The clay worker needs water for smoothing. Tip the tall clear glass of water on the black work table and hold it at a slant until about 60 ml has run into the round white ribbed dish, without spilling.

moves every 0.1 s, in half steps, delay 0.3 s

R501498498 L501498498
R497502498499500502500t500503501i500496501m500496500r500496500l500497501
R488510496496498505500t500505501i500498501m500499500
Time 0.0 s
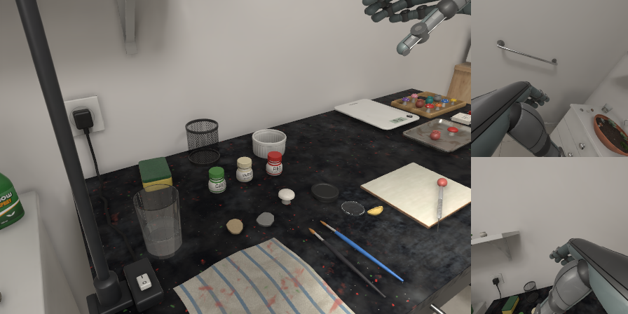C529 R559516386419556514493465594114t518487647i525624648m505625649r485625645l467623622e688492370 L448544185458556571585497552114t518513647i525376648m505376649r485375645l467377622e569541131

R472524490491498511500t500516503i500492502m500495500l500498501
R453542488486498514500t500501500i500499500m500498500l500501500
R434556481481498518500l500500501
R417566475477498520500
R410572469477500520500
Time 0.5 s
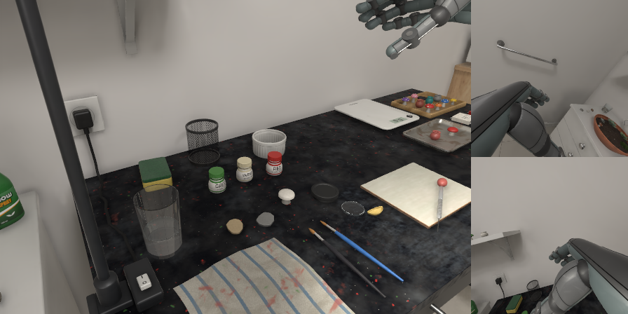C529 R556519386416553512493468595104t518498649i525618650m505621649r485621645l467620624e687497367 L448544185458556571585497552114t518513647i525376648m505376649r485375645l467377622e569541131

R406572467476502517500
R406572461479502514500
R406570461481502508500
R407572459482504503500
R407570459484504498500
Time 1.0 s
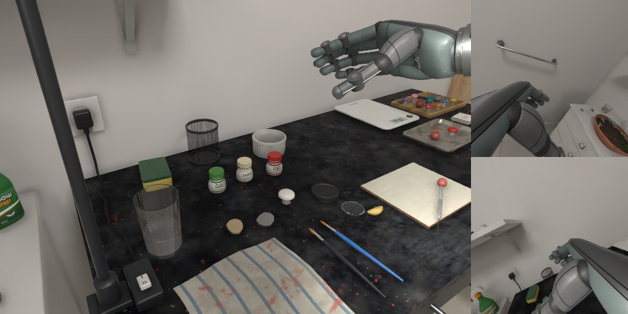C529 R538533381410543504496483598111t518491648i525620649m505620649r485621645l467620624e672526347 L448544185458556571585497552114t518513647i525376648m505376649r485375645l467377622e569541131

R407570457487504494500
R407570457489502491500
R408570458492500488500
R407568459493498487500
R413564462497496485500
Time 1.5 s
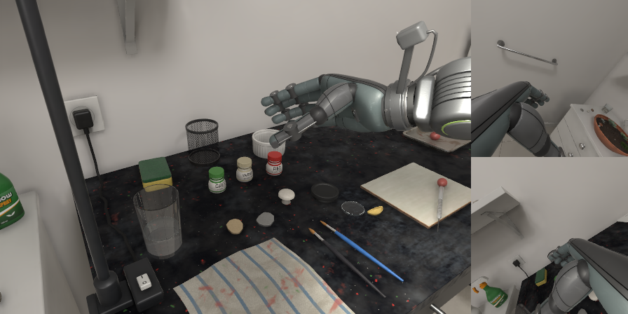C529 R514551371409541501500497600111t518491648i525620649m505620649r485621645l467620624e648543328 L448544185458556571585496552114t518513647i525376648m505376649r485375645l467377622e569541131

R421558465498496486500
R437546473500496487500
R457530481500496490500 L503498500
R477516490
hold
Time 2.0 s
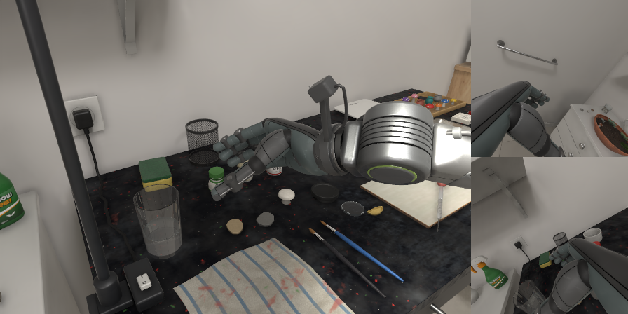C529 R495565363413549498498500600111t518491648i525620649m505620649r485621645l467620624e626548317 L448544185458556571585496552114t518513647i525376648m505376649r485375645l467377622e569541131

hold
hold
hold
hold
hold
hold
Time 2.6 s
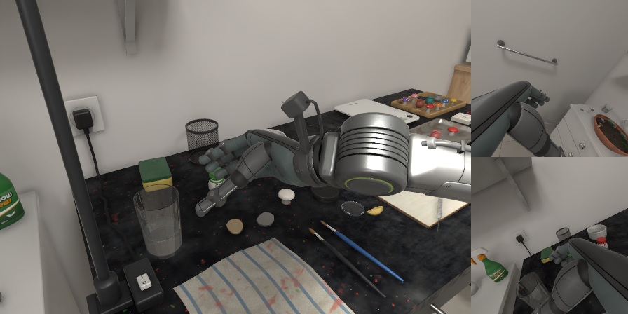C529 R489570360415553496496500600111t518491648i525620649m505620649r485621645l467620624e619548315 L448544185458556571585496552114t518513647i525376648m505376649r485375645l467377622e569541131

R504496501
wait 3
R494504501t500503500i500498500m500498500r500498500l500502499
R484512500t500506500i500495500m500494500r500494500l500499500
R467524499t500509500i500492500m500491500r500491500l500496502
R453534498501500498500t500505500i500496500m500495500r500495500l500494503
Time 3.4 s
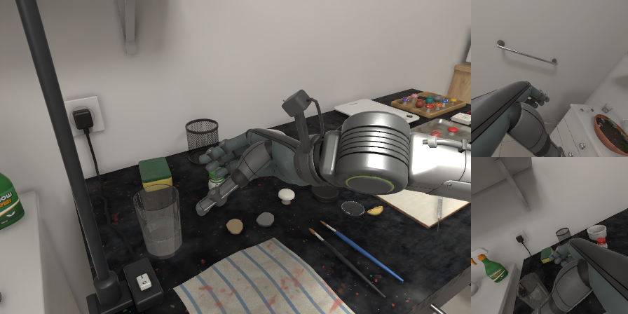C529 R489570360415553496496500600111t518491648i525620649m505620649r485621645l467620624e619548315 L448544185458556571585496552114t518513647i525376648m505376649r485375645l467377622e569541131

R444542499t500505500i500496500m500495500r500495500
R440544498t500501500i500501500m500499500r500496500l501496502
R443544498t500508501i500496500m500498500l501496502
R446540498t500501500i500499500r500499500l500502499
R454534497500500500500i500500499r500499500l500501500
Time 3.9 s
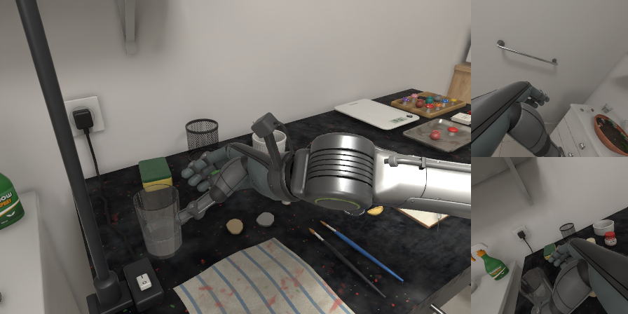C529 R480577360415553497496500600093t518501648i525612649m505611649r485612645l467615627e611547315 L448544185458556571585496552114t518513647i525376648m505376649r485375645l467377622e569541131

R463526499t500507500i500497500m500497500l500498501
R476518499t500499500i500499500m500499500l500501500
R484510500i500498500m500499500l500498501
R493504499
hold
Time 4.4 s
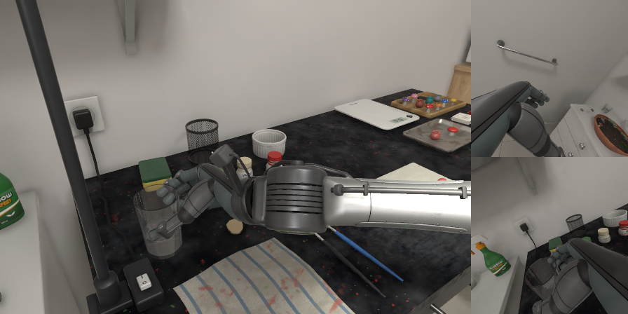C529 R469585360415553496496500600084t518507648i525609649m505609649r485609645l467612628e598544315 L448544185458556571585496552114t518513647i525376648m505376649r485375645l467377622e569541131

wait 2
Ri500497500m500498500r500498500l500498501
Rt500504500i500494500m500495500r500495500l500496502
Ri500494500m500495500r500495500l500496501
Ri500494500m500495500r500495500l500495501
Rt500503500i500494500m500495500r500495500l500497500
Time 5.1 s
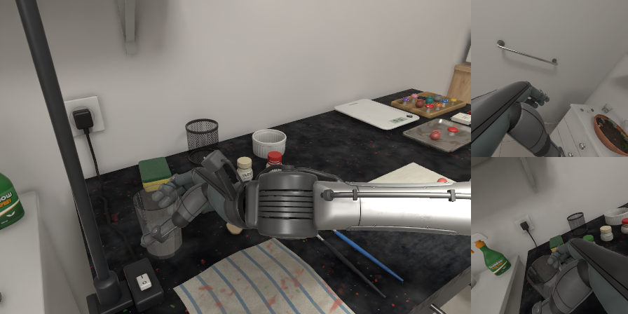C529 R467587360415553497496500600087t518503648i525607649m505608649r485608645l467611628e595543315 L448544185458556571585496552114t518513647i525376648m505376649r485375645l467377622e569541131

Rt500503500i500494500m500495500r500495500l499500499
Rt500504500i500495500m500495500r500495500l499503498
Rt500504500i500495500m500495500r500495500l499504498
Rt500504500i500500501m500495500r500495500l499504498
Rt500504500i500501500m500495500r500495500l499506498
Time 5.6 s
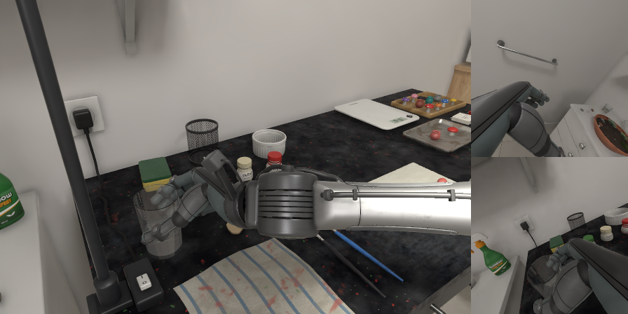C529 R467586360415553497496500600073t518508648i525597649m505600649r485600645l468599632e595543315 L448544185458556571585496552114t518513647i525376648m505376649r485375645l467377622e569541131

Rt500504500m500499500r500495500l499509498
Rt500504500r500495500
Rt500506500i500496500m500497500r500499500
Rt501520497i500489499m500493498r500498500l500502499
Rt502533494i500483498m500489498r500496499
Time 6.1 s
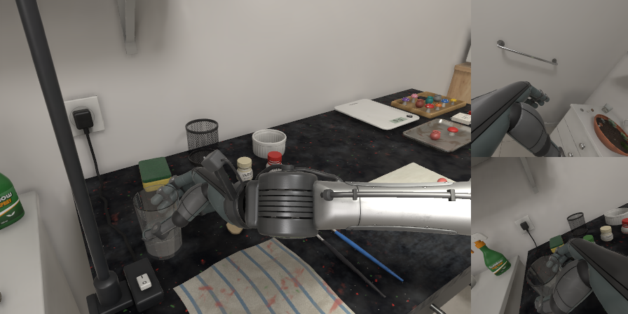C529 R467586360415553497496500600064t518513648i525596649m505594649r485593645l468601631e595543315 L448544185458556571585496552114t518513647i525376648m505376649r485375645l467377622e569541131

Rt502536492i499483497m500489497r500494499
Rt502536492i499480497m500485497l499503499
R502490501
R502478501
R505458507
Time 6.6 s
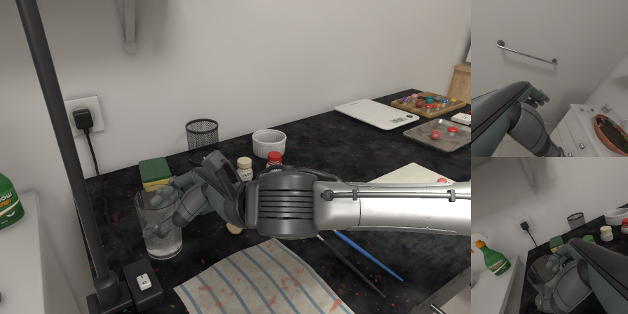C529 R467586360415553497496500600058t519518648i525592649m505594649r485592645l468602631e595543315 L448544185458556571585496552114t518513647i525376648m505376649r485375645l467377622e569541131

R510440513
R524426531
R537422553
R550432575502502501500
R558450587
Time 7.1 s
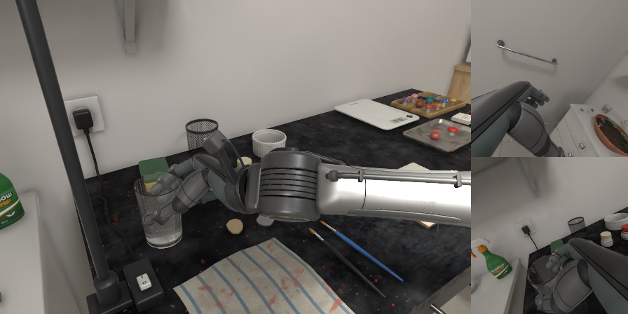C529 R467581361416553497496500600058t519517648i525592649m504593649r485592645l468602631e597544316 L448544185458556571585496552114t518513647i525376648m505376649r485375645l467377622e569541131

R563466594500504500500t501536491r501494499
R565474598501504498500
R568480598504504495500
R568484598507502491500
R569488596508504486500
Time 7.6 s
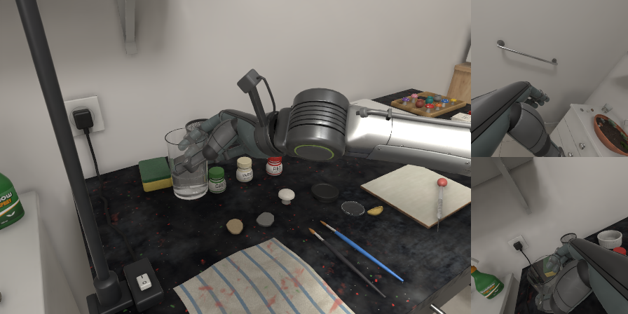C529 R480568379416554498498500600057t519518648i525592649m504593649r485591645l468602631e607543330 L448544185458556571585496552114t518513647i525376648m505376649r485375645l467377622e569541131

R568490595511504483500
R569494593513504480500
R569494593514504476500t500536492
R570494592517504472500
R572494590519504469500
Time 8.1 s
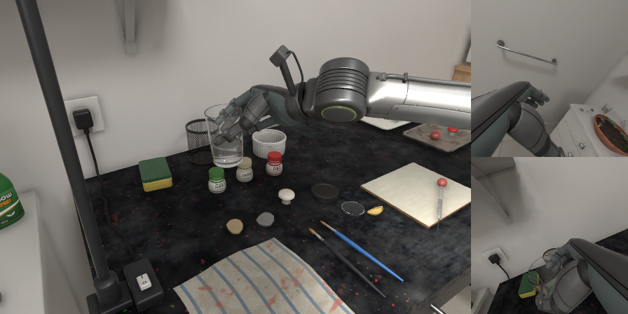C529 R495566401421561504500494600057t519518648i525592649m504593649r485591645l468602631e619537347 L448544185458556571585496552114t518513647i525376648m505376649r485375645l467377622e569541131

R568496585521502468500
R565496579522502466500
R560498573522502466500
R556500568520502465500
R553504562520502465500
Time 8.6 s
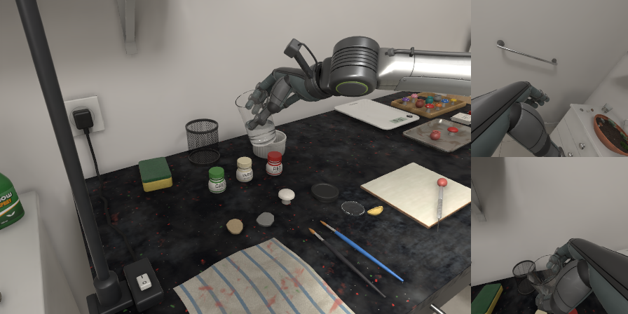C529 R511566423437576515499480598057t518517648i525592649m504593649r485592645l468602631e627529360 L448544185458556571585497552114t518513647i525376648m505376649r485375645l467377622e569541131

R550506560520502465500
R547516560522502466500
R544524563521500468500
R538534561518500471500
R534538557514500476500
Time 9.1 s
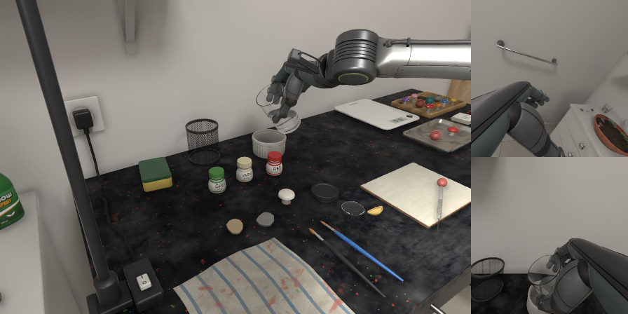C529 R524569439459587528493466594057t518517648i525592649m504593649r485591645l468602631e629523367 L448544185458556571585497552114t518513647i525376648m505376649r485375645l467377622e569541131

R527536547512500482500t499536491i500481496
R521530537508500486500
R514520524
R509512515502502497500
R505504507
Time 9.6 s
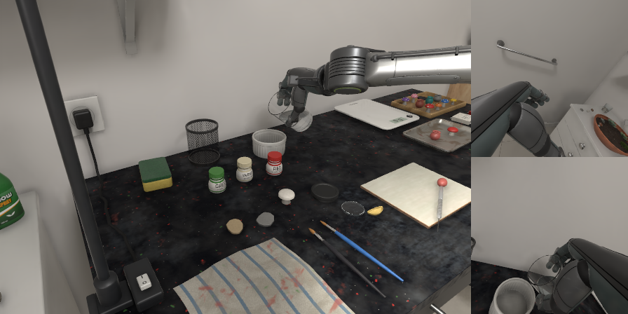C529 R532577452476589537486458590057t518517648i525591649m504593649r485591645l468602631e624522368 L448544186458556571585497552114t518513647i525376648m505376649r485375645l467377622e569541131

hold
R501494498501500498500
R502494497
hold
hold
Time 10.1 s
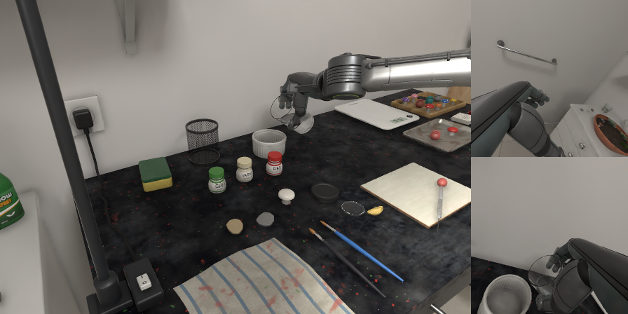C529 R534581456479589539485457589057t518517648i525591649m504593649r485591645l468603631e622522368 L448544185458556571585497552114t518513647i525376648m505376649r485375645l467377622e569541131

hold
R501494496
R501492496
hold
hold
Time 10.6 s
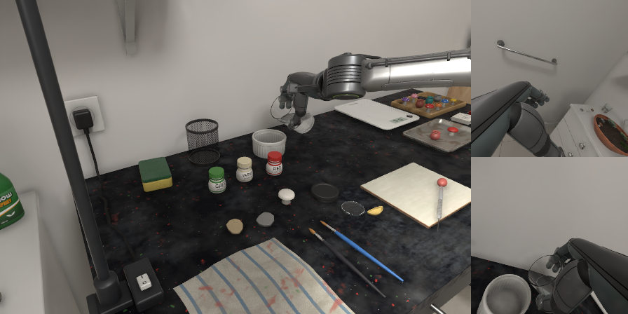C529 R534580456479589540484457589057t518517648i525591649m504593649r485591645l468603631e622522368 L448544185458556571585497552114t518513647i525376648m505376649r485375645l467377622e569541131

R501494496
hold
hold
R502496497502500497500
R500496497504500495500
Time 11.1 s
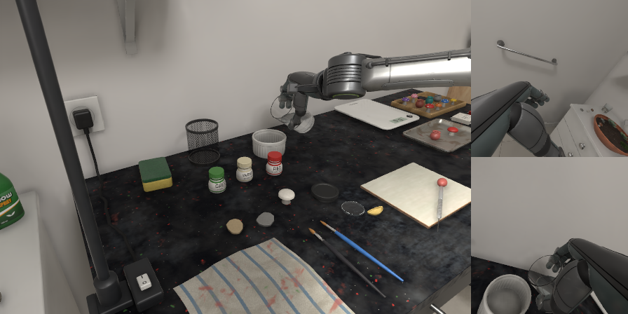C529 R534580456479589540484457589057t518517648i525591649m504593649r485591645l468603631e622522368 L448544185458556571585497552114t518513647i525376648m505376649r485375645l467377622e569541131

R498498496506500489500
R498498496507502485500
R498500496508502483500
R498500496508502483500
R497500495510502485500
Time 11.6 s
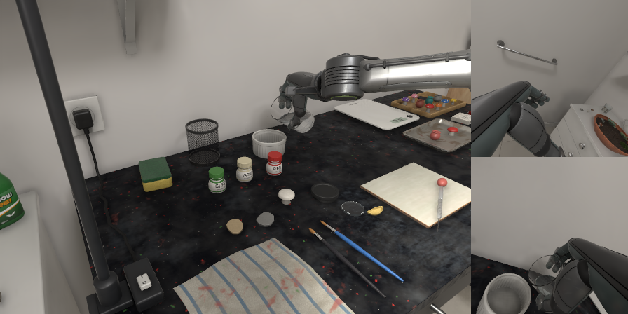C529 R534580456483589542483456588057t518517648i525591649m504593649r485591645l468603631e621523367 L448544186458556571585497552114t518513647i525376648m505376649r485375645l467377622e569541131

R497498495508502486500
R499498494507502488500
R501498496506500489500t501536492
R498496496505500491500
R498494496505500491500
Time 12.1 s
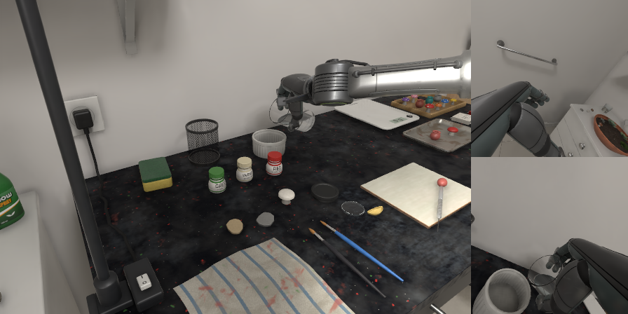C529 R534581455494588547479453585057t518517648i525591649m504593649r485591645l468603631e615524365 L448544186458556571585497552114t518513647i525376648m505376649r485375645l467377622e569541131

R498494496505500491500
R500494497506500492500
R500494497505500494500
R501494496505500494500
R499494494503500492500t503539491i499480496m501485497r500495499
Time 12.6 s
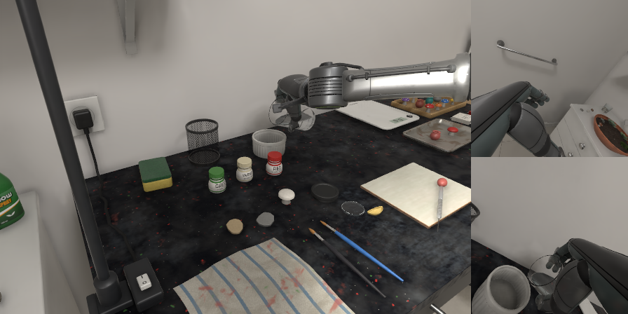C529 R533582455501586550475451584057t518517648i525591649m504593649r485591645l468603631e612525364 L448544185458556571585497552114t518513647i525376648m505376649r485375645l467377622e569541131

R499494494505500491500
R498494496505500491500
R498494496505500494500
R498494496505500494500
R500494497505500494500
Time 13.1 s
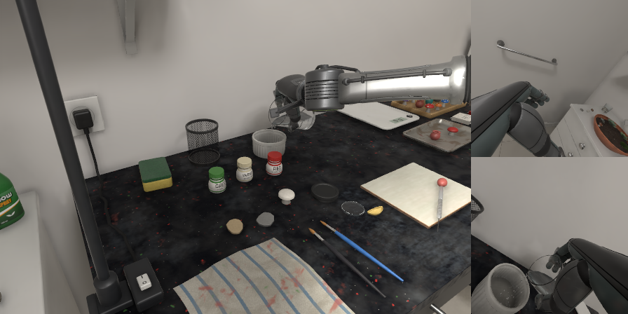C529 R533581455505585553473450582057t520517648i525591649m505593650r485591644l468603631e610525363 L448544185458556571585497552114t518513647i525376648m505376649r485375645l467377622e569541131

R500494497505500491500
R501494496505500491500
R499494494505500491500
R499494494505500494500
R498494496505500494500
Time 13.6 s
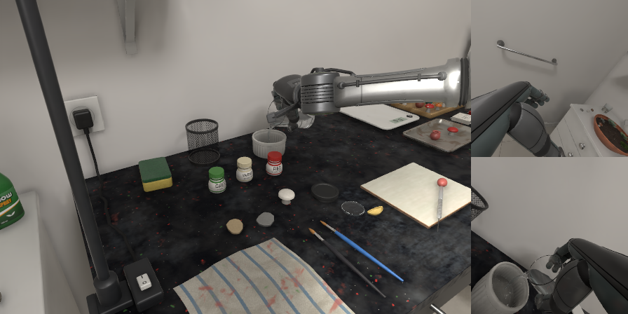C529 R533581455510582556469449580057t520517648i525591649m505592650r485590644l468604631e608525362 L448544185458556571585497552114t518513647i525376648m505376649r485375645l467377622e569541131

R498494496505500494500
hold
R501496496502500497500
hold
hold
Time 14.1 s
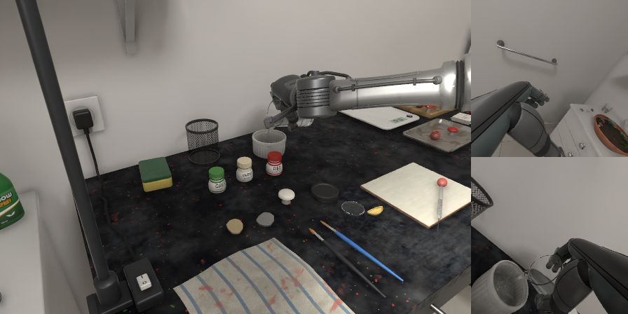C529 R532581455515580559467448579057t520517648i525591649m505592650r485590644l468604631e606526361 L448544185458556571585497552114t518513647i525376648m505376649r485375645l467377622e569541131

R501494498
hold
hold
hold
hold
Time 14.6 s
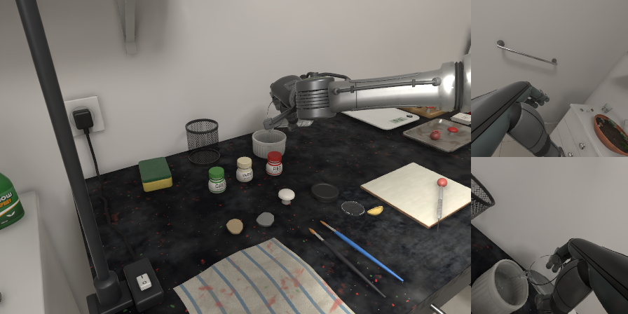C529 R532581455515579559466448578057t520517648i525591649m505592650r485590644l468604631e605526360 L448544185458556571585497552114t518513647i525376648m505376649r485375645l467377622e569541131

hold
hold
hold
hold
hold
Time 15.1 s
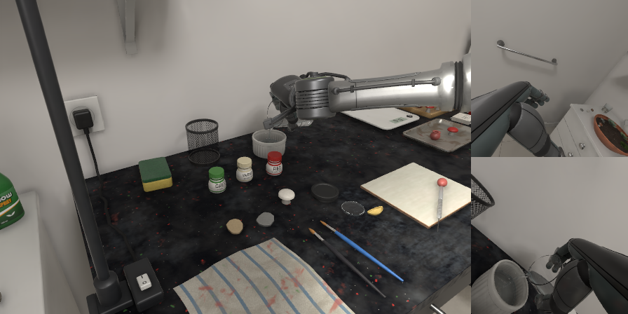C529 R532581455515579559466448578057t520517648i525591649m505592650r485590644l468604631e605526360 L448544185458556571585497552114t518513647i525376648m505376649r485375645l467377622e569541131

hold
hold
hold
hold
hold
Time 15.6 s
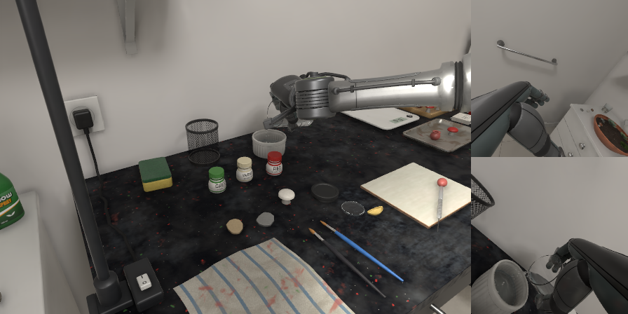C529 R532581455515579559466448578057t520517648i525591649m505592650r485590644l468604631e605526360 L448544185458556571585497552114t518513647i525376648m505376649r485375645l467377622e569541131

hold
hold
hold
hold
hold
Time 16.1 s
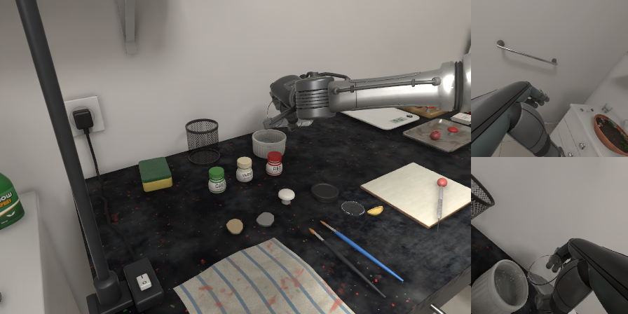C529 R532581455515579559466448578057t520517648i525591649m505592650r485590644l468604631e605526360 L448544185458556571585497552114t518513647i525376648m505376649r485375645l467377622e569541131

hold
hold
hold
hold
hold
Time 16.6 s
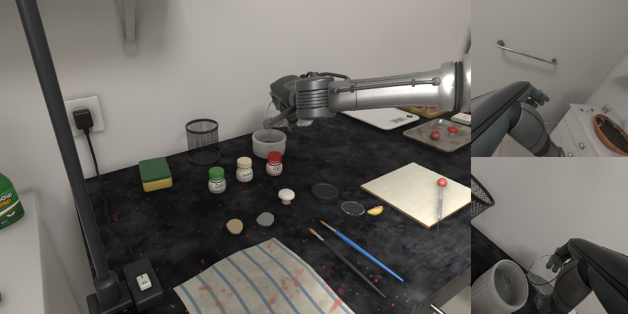C529 R532581455515579559466448578057t520517648i525591649m505592650r485590644l468604631e605526360 L448544185458556571585497552114t518513647i525376648m505376649r485375645l467377622e569541131

hold
R502494497498500503500
R504492498494500508500
R507490501489500517500
R510490503484500526500
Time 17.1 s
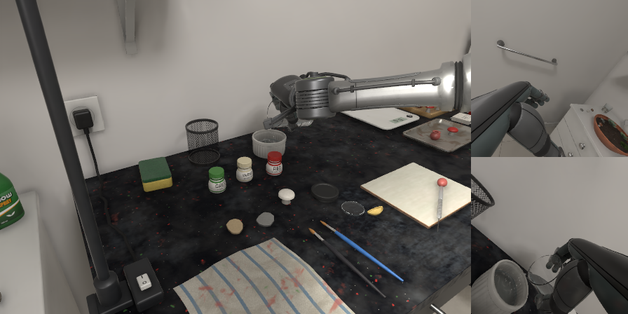C529 R532581455515579559466448578057t520517648i525591649m505592650r485590644l468604631e605526360 L448544185458556571585497552114t518513647i525376648m505376649r485375645l467377622e569541131

R512490504481500533500
R513490503480500535500
R510486497480500535500
R504480488481500533500
R487460462481500531500
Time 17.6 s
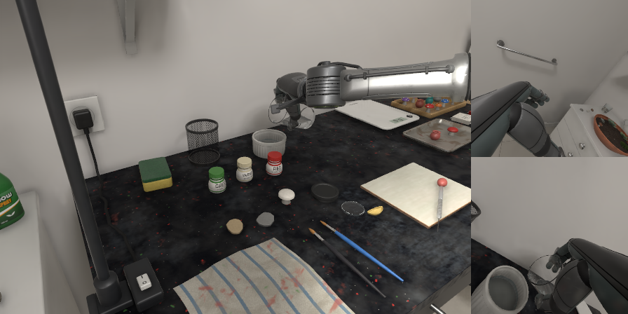C529 R533580455501586550475451584057t520517648i525591649m505592650r485590644l468604631e612525363 L448544185458556571585497552114t518513647i525376648m505376649r485375645l467377622e569541131

R473440435482500529500
R463436422482500529500
R459444424481500533500
R457458432480500535500
R454470436479500537500
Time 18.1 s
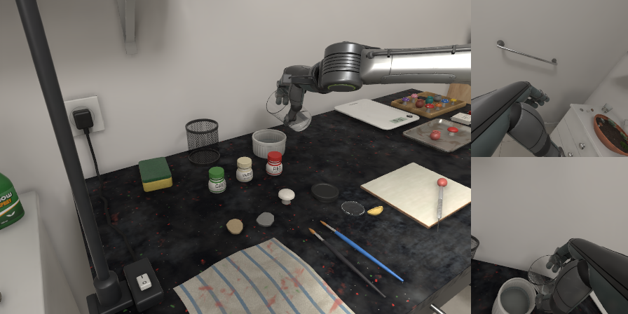C529 R530573448478590537487460591057t520517648i525591649m505592650r485590644l468604631e622523367 L448544186458556571585497552114t518513647i525376648m505376649r485375645l467377622e569541131

R451480436477500535500
R448488433478498534500
R443490427480498535500
R438494420480498535500
R434496412480498535500
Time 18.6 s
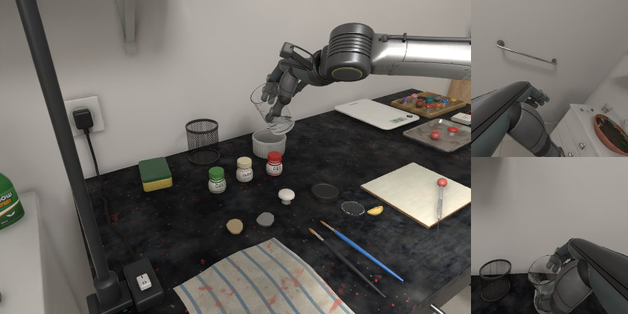C529 R518566432454585523497472596057t520517648i525591649m505592650r485590644l468604631e626524366 L448544186458556571585497552114t518513647i525376648m505376649r485375645l467377622e569541131

R433498408479496532500
R430498401481496531500
R430500401483496528500
R432504400487496523500
R433504398489496520500
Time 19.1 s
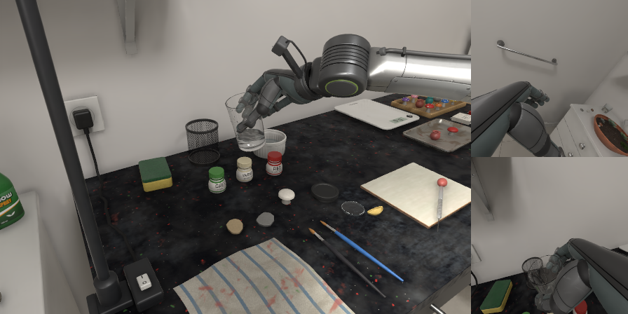C529 R504566415434574511501486599057t520517648i525591649m505592650r485590644l468604631e622530357 L448544185458556571585497552114t518513647i525376648m505376649r485375645l467377622e569541131

R432506395490496515500
R432508395492496514500
R434514397
R437520396496496505500
R437526396499496502500
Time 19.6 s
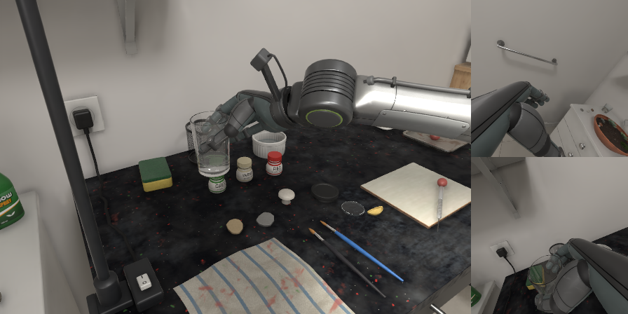C529 R485566390421561501499497600057t520517648i525591649m505592650r485590644l468604631e613539342 L448544185458556571585497552114t518513647i525376648m505376649r485375645l467377622e569541131

R443538401500496500500
R450554415
R464568433
R478566460
R492554481
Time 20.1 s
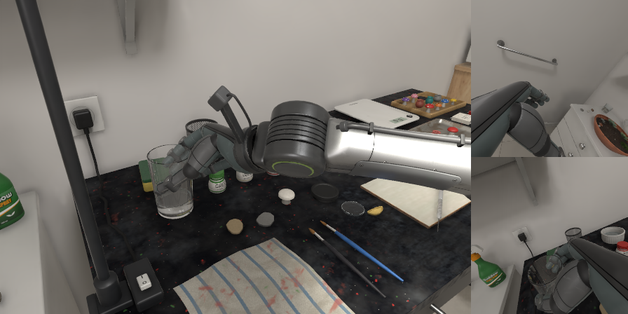C529 R471573367419559498497499600057t520517648i525591649m505592650r485590644l468604631e600543323 L448544185458556571585496552114t518513647i525376648m505376649r485375645l467377622e569541131

R499532494
R504516498
R503504500
hold
hold
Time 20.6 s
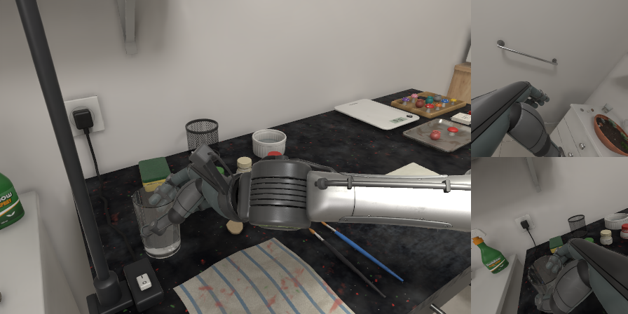C529 R466586360419559498496499600057t520517648i525591649m505592650r485590644l468604631e594543315 L448544185458556571585496552114t518513647i525376648m505376649r485375645l467377622e570541131

hold
hold
hold
R503500502
hold
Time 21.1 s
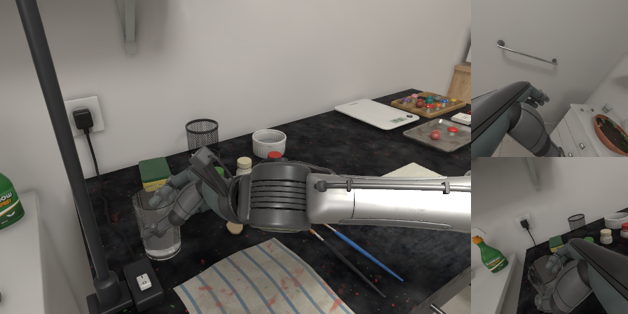C529 R466586360419559498496499600057t520517648i525591649m505592650r485590644l468604631e593543315 L448544185458556571585496552114t518513647i525376648m505376649r485375645l467377622e570541131

R503500502
hold
hold
Rt500520497i500490498m500493498r500498500l500501500
R504500501t499500500i500499500m500499500r500500501l500501500
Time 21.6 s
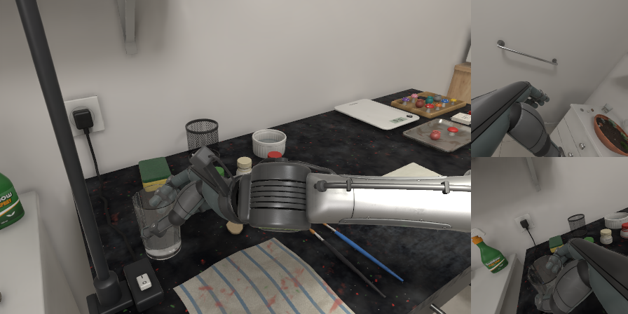C529 R466586360419559498496499600057t520517648i525591649m505592650r485590644l468604631e593543315 L448544185458556571585496552114t518513647i525376648m505376649r485375645l467377622e569541131

Rt500499500i500501500m500501500r500501500
hold
Rt500501500i500501500m500501500r500502499l500502500
Ri500501500m500501500r500502500
Rt500497500i500505500m500505500r500505500l500505498
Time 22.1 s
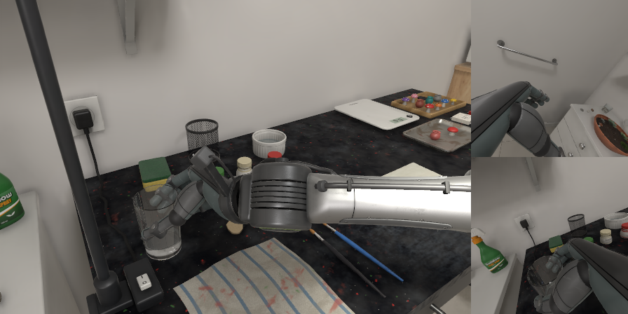C529 R467587360419559498496499600061t520514648i525592649m505593650r485591645l468605630e593543315 L448544185458556571585496552114t518513647i525376648m505376649r485375645l467377622e569541131

Rt499494500i500509500m500508500r500509500l500508497
Rt498491499i500510500m500509499r500511500l500510496
Rt498491500i500510500m500509499r500512500l500510496
R502498501t499492500i500510500m500510499r500511500l499510495
Rt499491500i500511500m500510500r500511500
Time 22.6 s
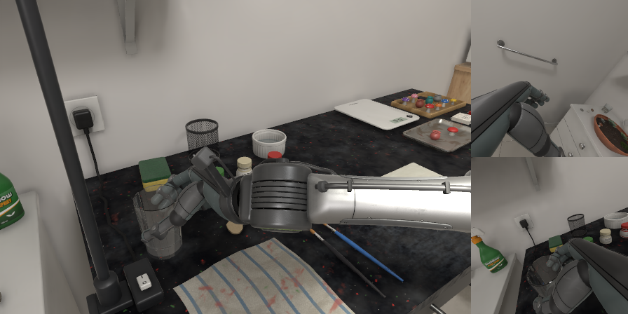C529 R467587360419559498496499600070t520511648i525598649m505599650r485597644l467610628e594543315 L448544185458556571585496552114t518513647i525376648m505376649r485375645l467377622e569541131

Rt500491500i500510500m500511500r500510500
Rt500490500i500510500m500511500r500511500
Rt500491499i500505500m500510500r500510500
Ri500505499
hold
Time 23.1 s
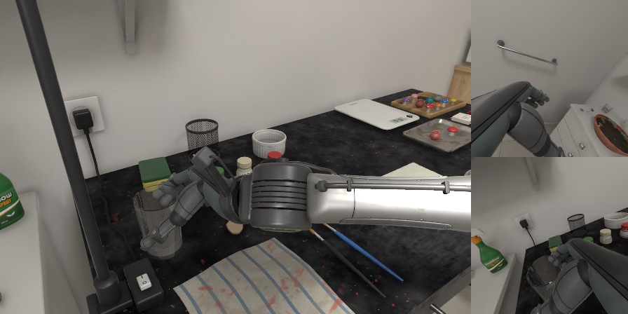C529 R467587360419559498496499600105t518494648i525617649m505617649r485617645l466623622e594543316 L448544185458556571585496552114t518513647i525376648m505376649r485375645l467377622e569541131

hold
hold
hold
hold
R503498500
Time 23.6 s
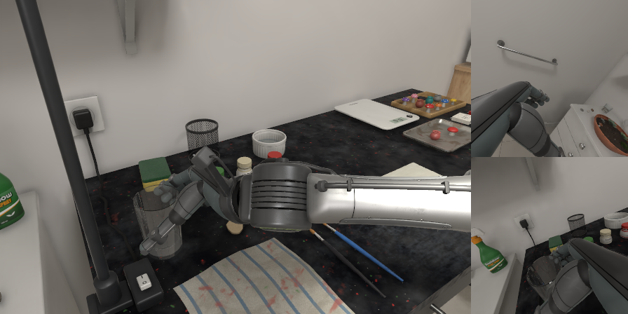C529 R467587360419559498496499600114t518487647i525624648m504625649r485625645l466623622e593543316 L448544185458556571585496552114t518513647i525376648m505376649r485375645l467377622e569541131

hold
hold
R504498501
hold
R506498499
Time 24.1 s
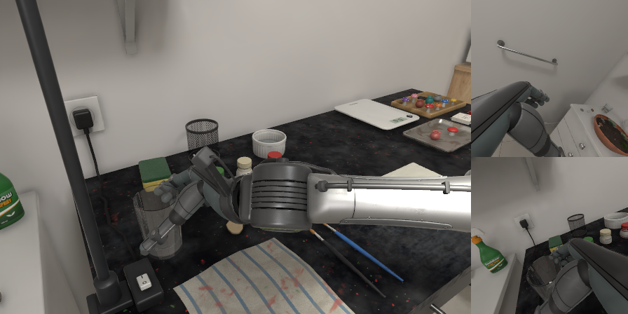C529 R467587360419559498496499600114t518487647i525624648m504625649r485625645l466623622e594543315 L448544185458556571585496552114t518513647i525376648m505376649r485375645l467377622e569541131

R506498499
R510496500
R514490501
R523482503
R534472502
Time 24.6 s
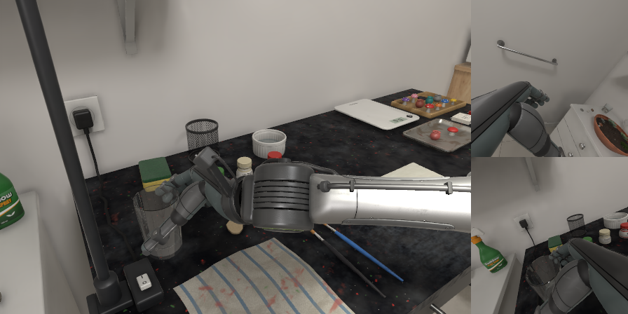C529 R467587360419559498496499600114t518487647i525624648m504625649r485625645l466623622e594543315 L448544185458556571585496552114t518513647i525376648m505376649r485375645l467377622e569541131

R549462503
R560454502
R566450504
R567450502
R563452504
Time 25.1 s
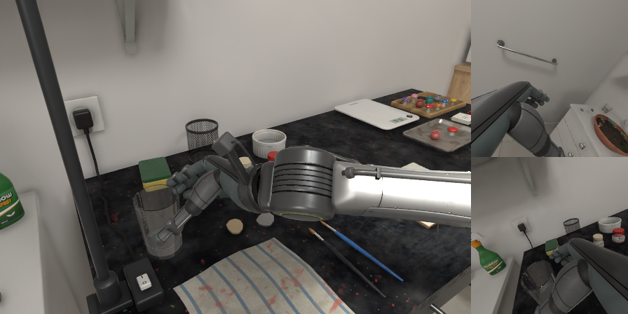C529 R474582360419559498496499600114t518487647i525624648m505625649r485625645l466623622e601545315 L448544185458556572585496552114t518513647i525376648m505376649r485375645l467377622e569541131

R559456503
R547462505
R534474502
R520484501
hold
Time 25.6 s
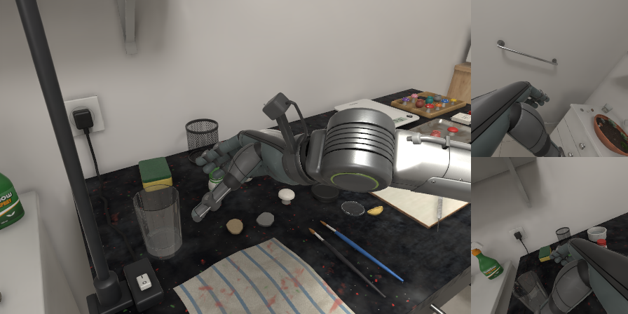C529 R489571361419559498496499600114t518487647i525624648m505625649r485625645l466623622e615548316 L448544185458556571585496552114t518513647i525376648m505376649r485375645l467377622e569541131

hold
hold
hold
hold
hold
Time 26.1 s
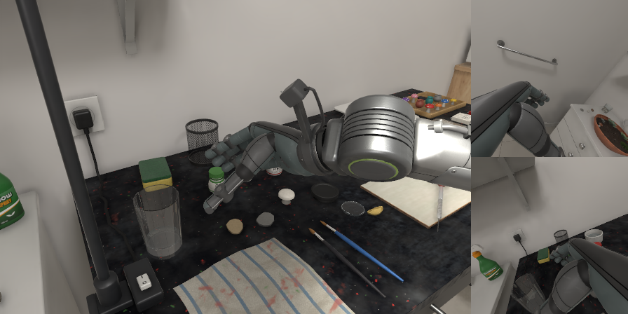C529 R492568361419559498496499600114t518487647i525624648m505625649r485625645l466623622e619548316 L448544185458556571585496552114t518513647i525376648m505376649r485375645l467377622e569541131

hold
hold
hold
hold
hold
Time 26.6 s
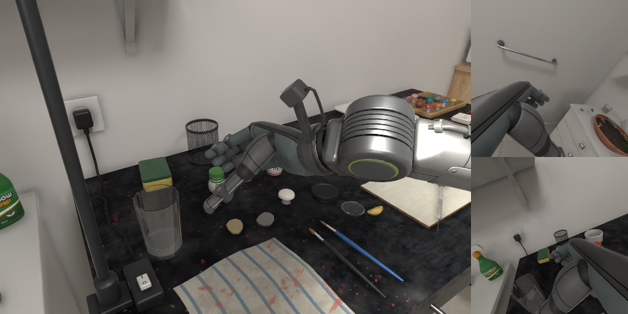C529 R492568361419559498496499600114t518487647i525624648m505625649r485625645l466623622e620548316 L448544185458556571585496552114t518513647i525376648m505376649r485375645l467377622e569541131

hold
hold
hold
hold
hold
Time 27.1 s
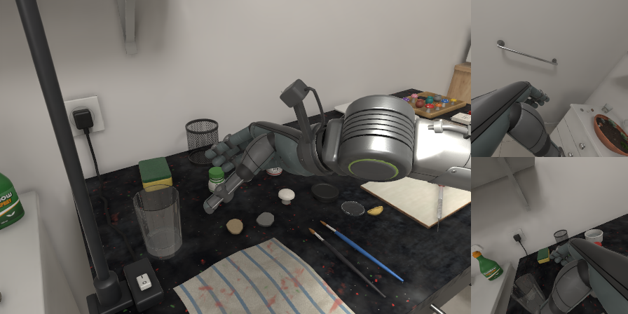C529 R492568361419559498496499600114t518487647i525624648m505625649r485625645l466623622e620548316 L448544185458556571585496552114t518513647i525376648m505376649r485375645l467377622e569541131

hold
hold
hold
hold
hold
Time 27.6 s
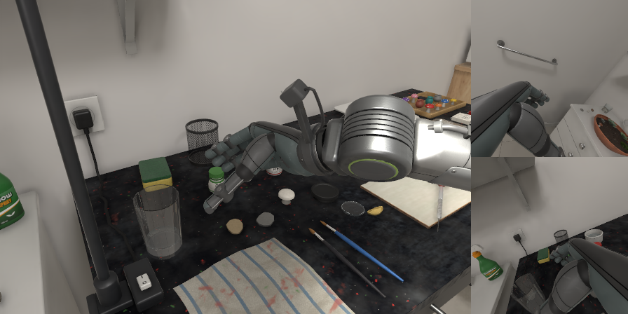C529 R492568361419559498496499600114t518487647i525624648m505625649r485625645l466623622e619548316 L448544185458556571585496552114t518513647i525376648m505376649r485375645l467377622e569541131

hold
hold
hold
hold
hold
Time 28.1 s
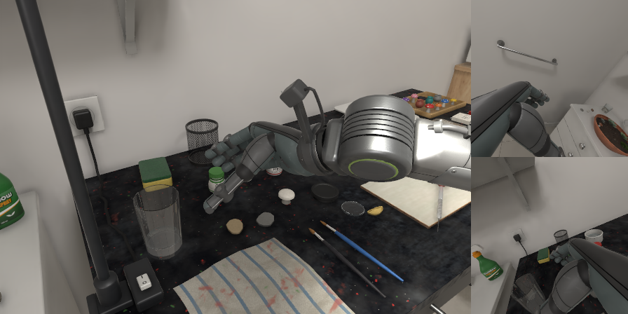C529 R492568361419559498496499600114t518487647i525624648m505625649r485625645l466623622e619548316 L448544185458556571585496552114t518513647i525376648m505376649r485375645l467377622e569541131

hold
hold
hold
hold
hold
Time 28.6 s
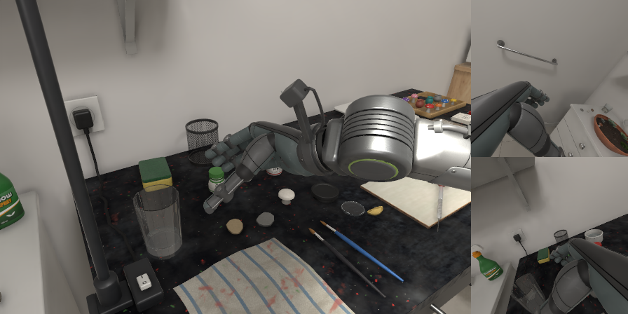C529 R492568361419559498496499600114t518487647i525624648m505625649r485625645l466623622e620548316 L448544185458556571585496552114t518513647i525376648m505376649r485375645l467377622e569541131

hold
hold
hold
hold
hold
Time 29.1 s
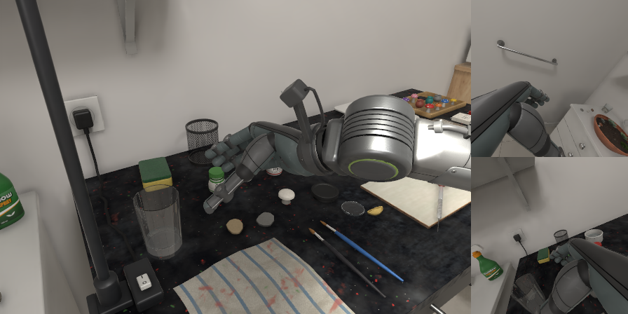C529 R492568361419559498496499600114t518487647i525624648m505625649r485625645l466623622e620548316 L448544185458556571585496552114t518513647i525376648m505376649r485375645l467377622e569541131

hold
hold
hold
hold
hold
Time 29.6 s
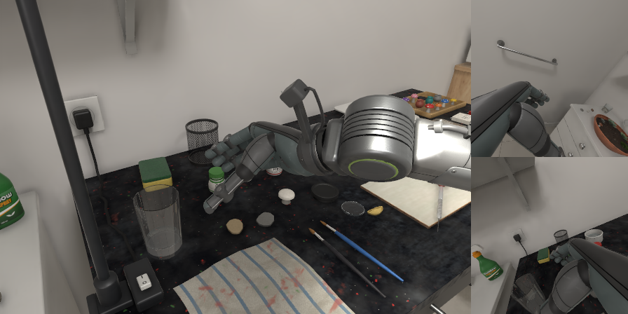C529 R492568361419559498496499600114t518487647i525624648m505625649r485625645l466623622e620548316 L448544185458556571585496552114t518513647i525376648m505376649r485375645l467377622e569541131

hold
hold
hold
hold
hold
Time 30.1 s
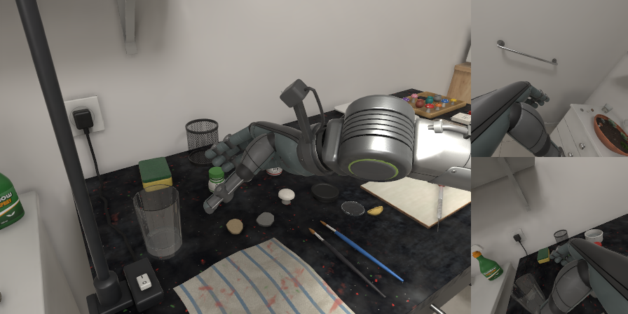C529 R492568361419559498496499600114t518487647i525624648m505625649r485625645l466623622e620548316 L448544185458556571585496552114t518513647i525376648m505376649r485375645l467377622e569541131

hold
hold
hold
hold
hold
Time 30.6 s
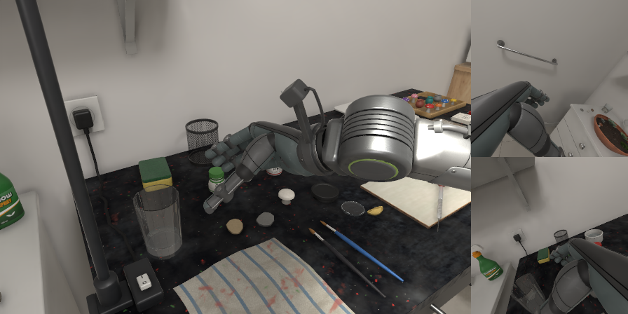C529 R492568361419559498496499600114t518487647i525624648m505625649r485625645l466623622e620548316 L448544185458556571585496552114t518513647i525376648m505376649r485375645l467377622e569541131

hold
hold
hold
hold
hold
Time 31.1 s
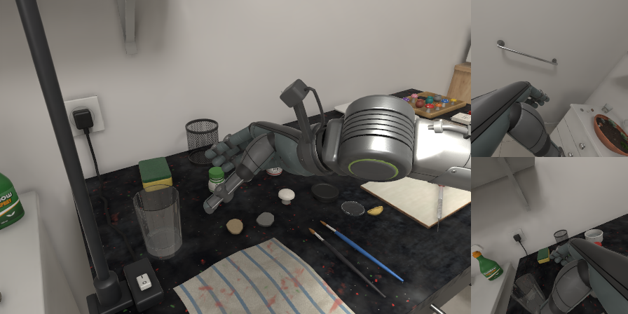C529 R492568361419559498496499600114t518487647i525624648m505625649r485625645l466623622e620548316 L448544185458556571585496552114t518513647i525376648m505376649r485375645l467377622e569541131

hold
hold
hold
hold
hold
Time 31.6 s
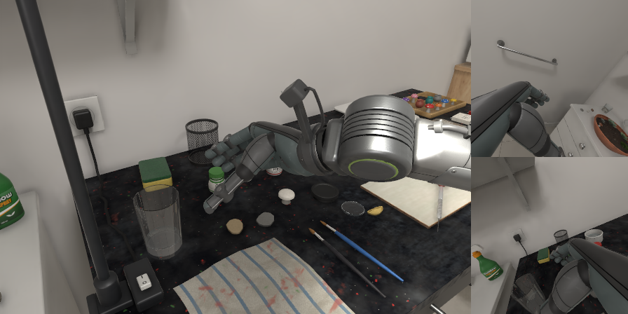C529 R492568361419559498496499600114t518487647i525624648m505625649r485625645l466623622e620548316 L448544185458556571585496552114t518513647i525376648m505376649r485375645l467377622e569541131

hold
hold
hold
hold
hold
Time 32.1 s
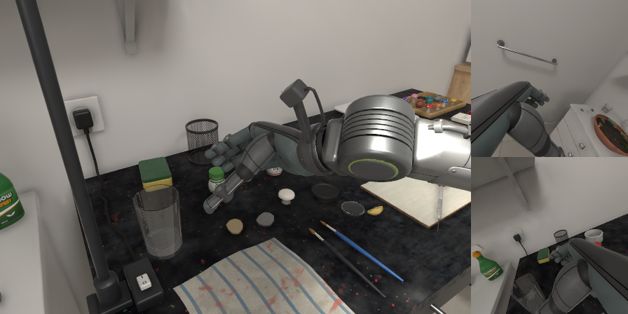C529 R492568361419559498496499600114t518487647i525624648m505625649r485625645l466623622e620548316 L448544185458556571585496552114t518513647i525376648m505376649r485375645l467377622e569541131

hold
hold
hold
hold
hold
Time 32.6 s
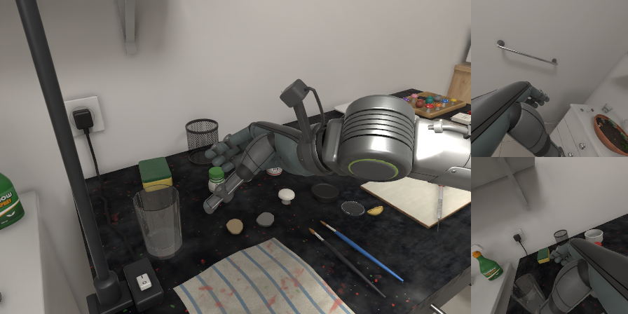C529 R492568361419559498496499600114t518487647i525624648m505625649r485625645l466623622e620548316 L448544185458556571585496552114t518513647i525376648m505376649r485375645l467377622e569541131

hold
hold
hold
hold
hold
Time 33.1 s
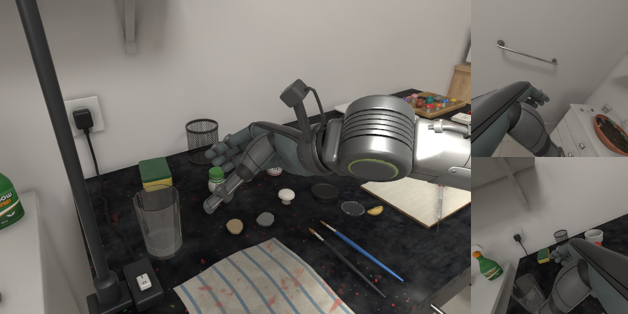C529 R492568361419559498496499600114t518487647i525624648m505625649r485625645l466623622e620548316 L448544185458556571585496552114t518513647i525376648m505376649r485375645l467377622e569541131

hold
hold
hold
hold
hold
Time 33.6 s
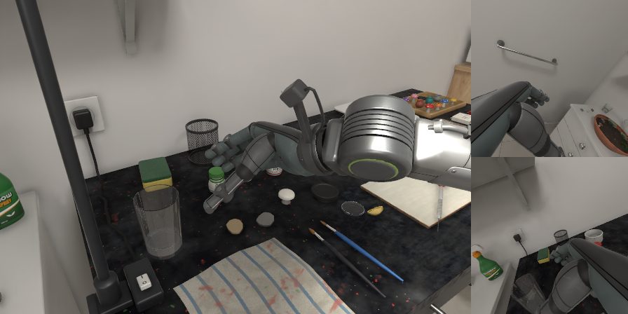C529 R492568361419559498496499600114t518487647i525624648m505625649r485625645l466623622e620548316 L448544185458556571585496552114t518513647i525376648m505376649r485375645l467377622e569541131

hold
hold
hold
hold
hold
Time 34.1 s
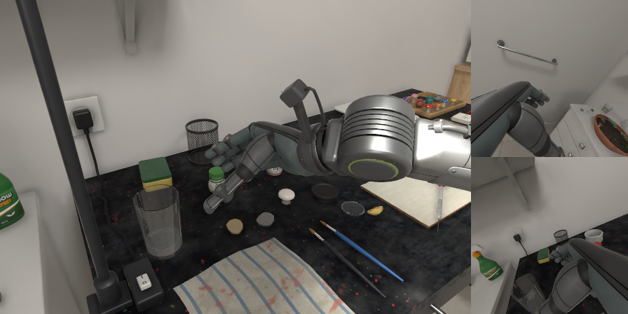C529 R492568361419559498496499600114t518487647i525624648m505625649r485625645l466623622e620548316 L448544185458556571585496552114t518513647i525376648m505376649r485375645l467377622e569541131

hold
hold
hold
hold
hold
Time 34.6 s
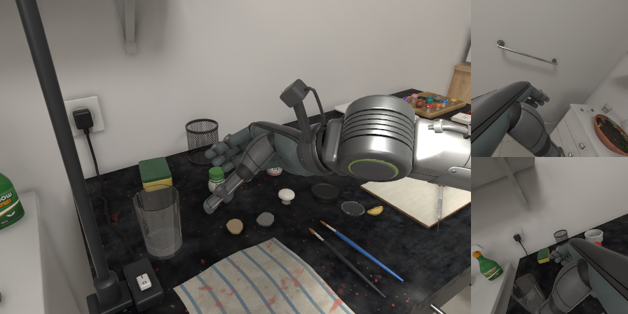C529 R492568361419559498496499600114t518487647i525624648m505625649r485625645l466623622e620548316 L448544185458556571585496552114t518513647i525376648m505376649r485375645l467377622e569541131

hold
hold
hold
hold
hold
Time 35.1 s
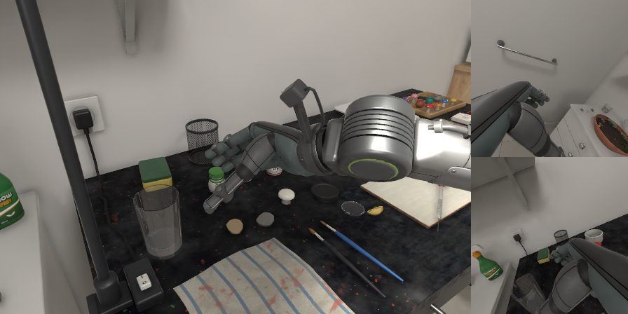C529 R492568361419559498496499600114t518487647i525624648m505625649r485625645l466623622e620548316 L448544185458556571585496552114t518513647i525376648m505376649r485375645l467377622e569541131

hold
hold
hold
hold
hold
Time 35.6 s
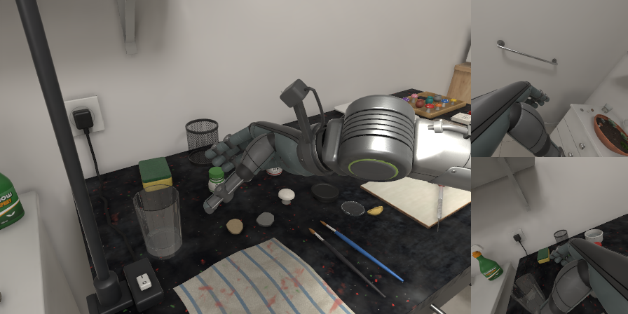C529 R492568361419559498496499600114t518487647i525624648m505625649r485625645l466623622e620548316 L448544185458556571585496552114t518513647i525376648m505376649r485375645l467377622e569541131

hold
hold
hold
hold
hold
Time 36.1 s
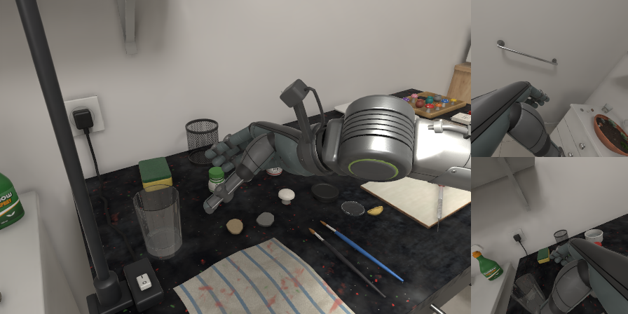C529 R492568361419559498496499600114t518487647i525624648m505625649r485625645l466623622e620548316 L448544185458556571585496552114t518513647i525376648m505376649r485375645l467377622e569541131

hold
hold
hold
hold
hold
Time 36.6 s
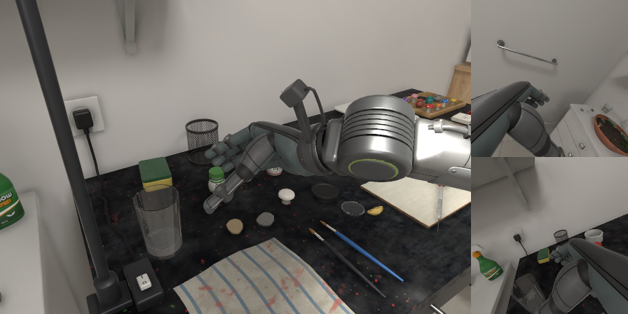C529 R492568361419559498496499600114t518487647i525624648m505625649r485625645l466623622e620548316 L448544185458556571585496552114t518513647i525376648m505376649r485375645l467377622e569541131

hold
hold
hold
hold
hold
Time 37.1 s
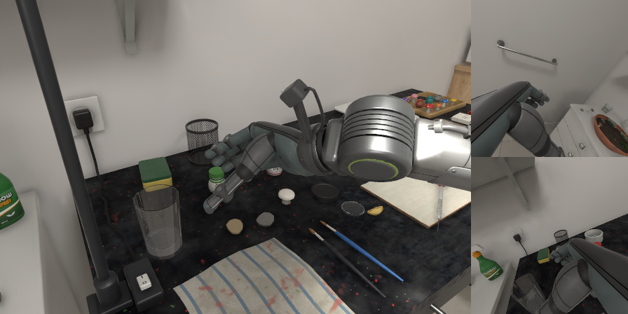C529 R492568361419559498496499600114t518487647i525624648m505625649r485625645l466623622e620548316 L448544185458556571585496552114t518513647i525376648m505376649r485375645l467377622e569541131

hold
hold
hold
hold
hold
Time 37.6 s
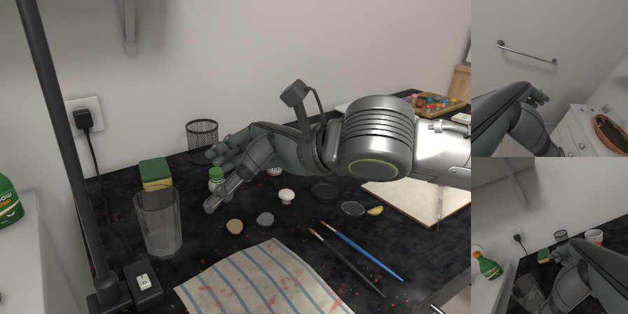C529 R492568361419559498496499600114t518487647i525624648m505625649r485625645l466623622e620548316 L448544185458556571585496552114t518513647i525376648m505376649r485375645l467377622e569541131

hold
hold
hold
hold
hold
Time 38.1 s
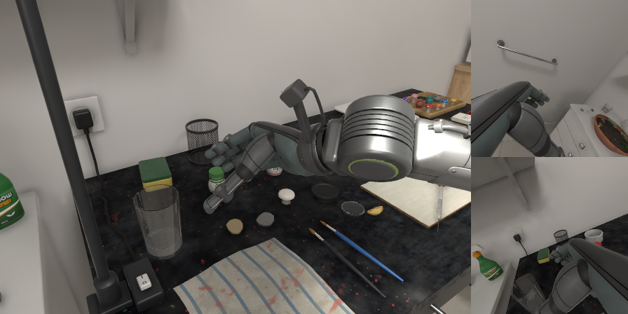C529 R492568361419559498496499600114t518487647i525624648m505625649r485625645l466623622e620548316 L448544185458556571585496552114t518513647i525376648m505376649r485375645l467377622e569541131

hold
hold
hold
hold
hold
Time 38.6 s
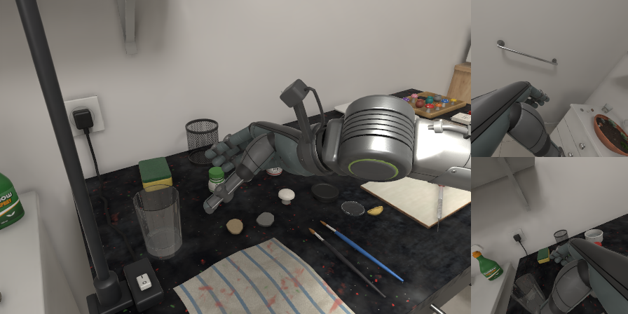C529 R492568361419559498496499600114t518487647i525624648m505625649r485625645l466623622e620548316 L448544185458556571585496552114t518513647i525376648m505376649r485375645l467377622e569541131

hold
hold
hold
hold
hold
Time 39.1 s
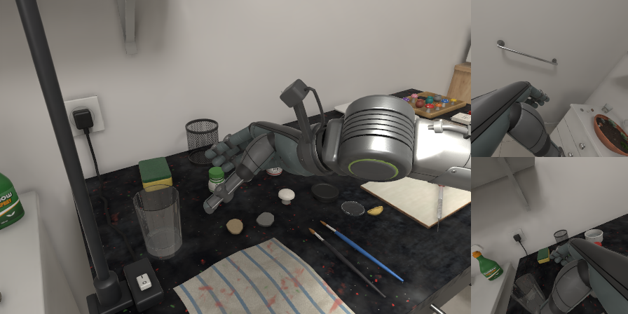C529 R492568361419559498496499600114t518487647i525624648m505625649r485625645l466623622e620548316 L448544185458556571585496552114t518513647i525376648m505376649r485375645l467377622e569541131

hold
hold
hold
hold
hold
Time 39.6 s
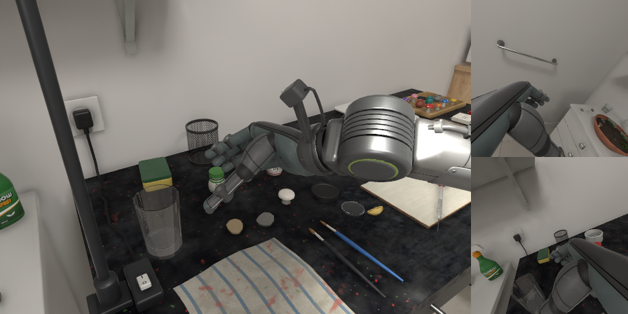C529 R492568361419559498496499600114t518487647i525624648m505625649r485625645l466623622e620548316 L448544185458556571585496552114t518513647i525376648m505376649r485375645l467377622e569541131

done
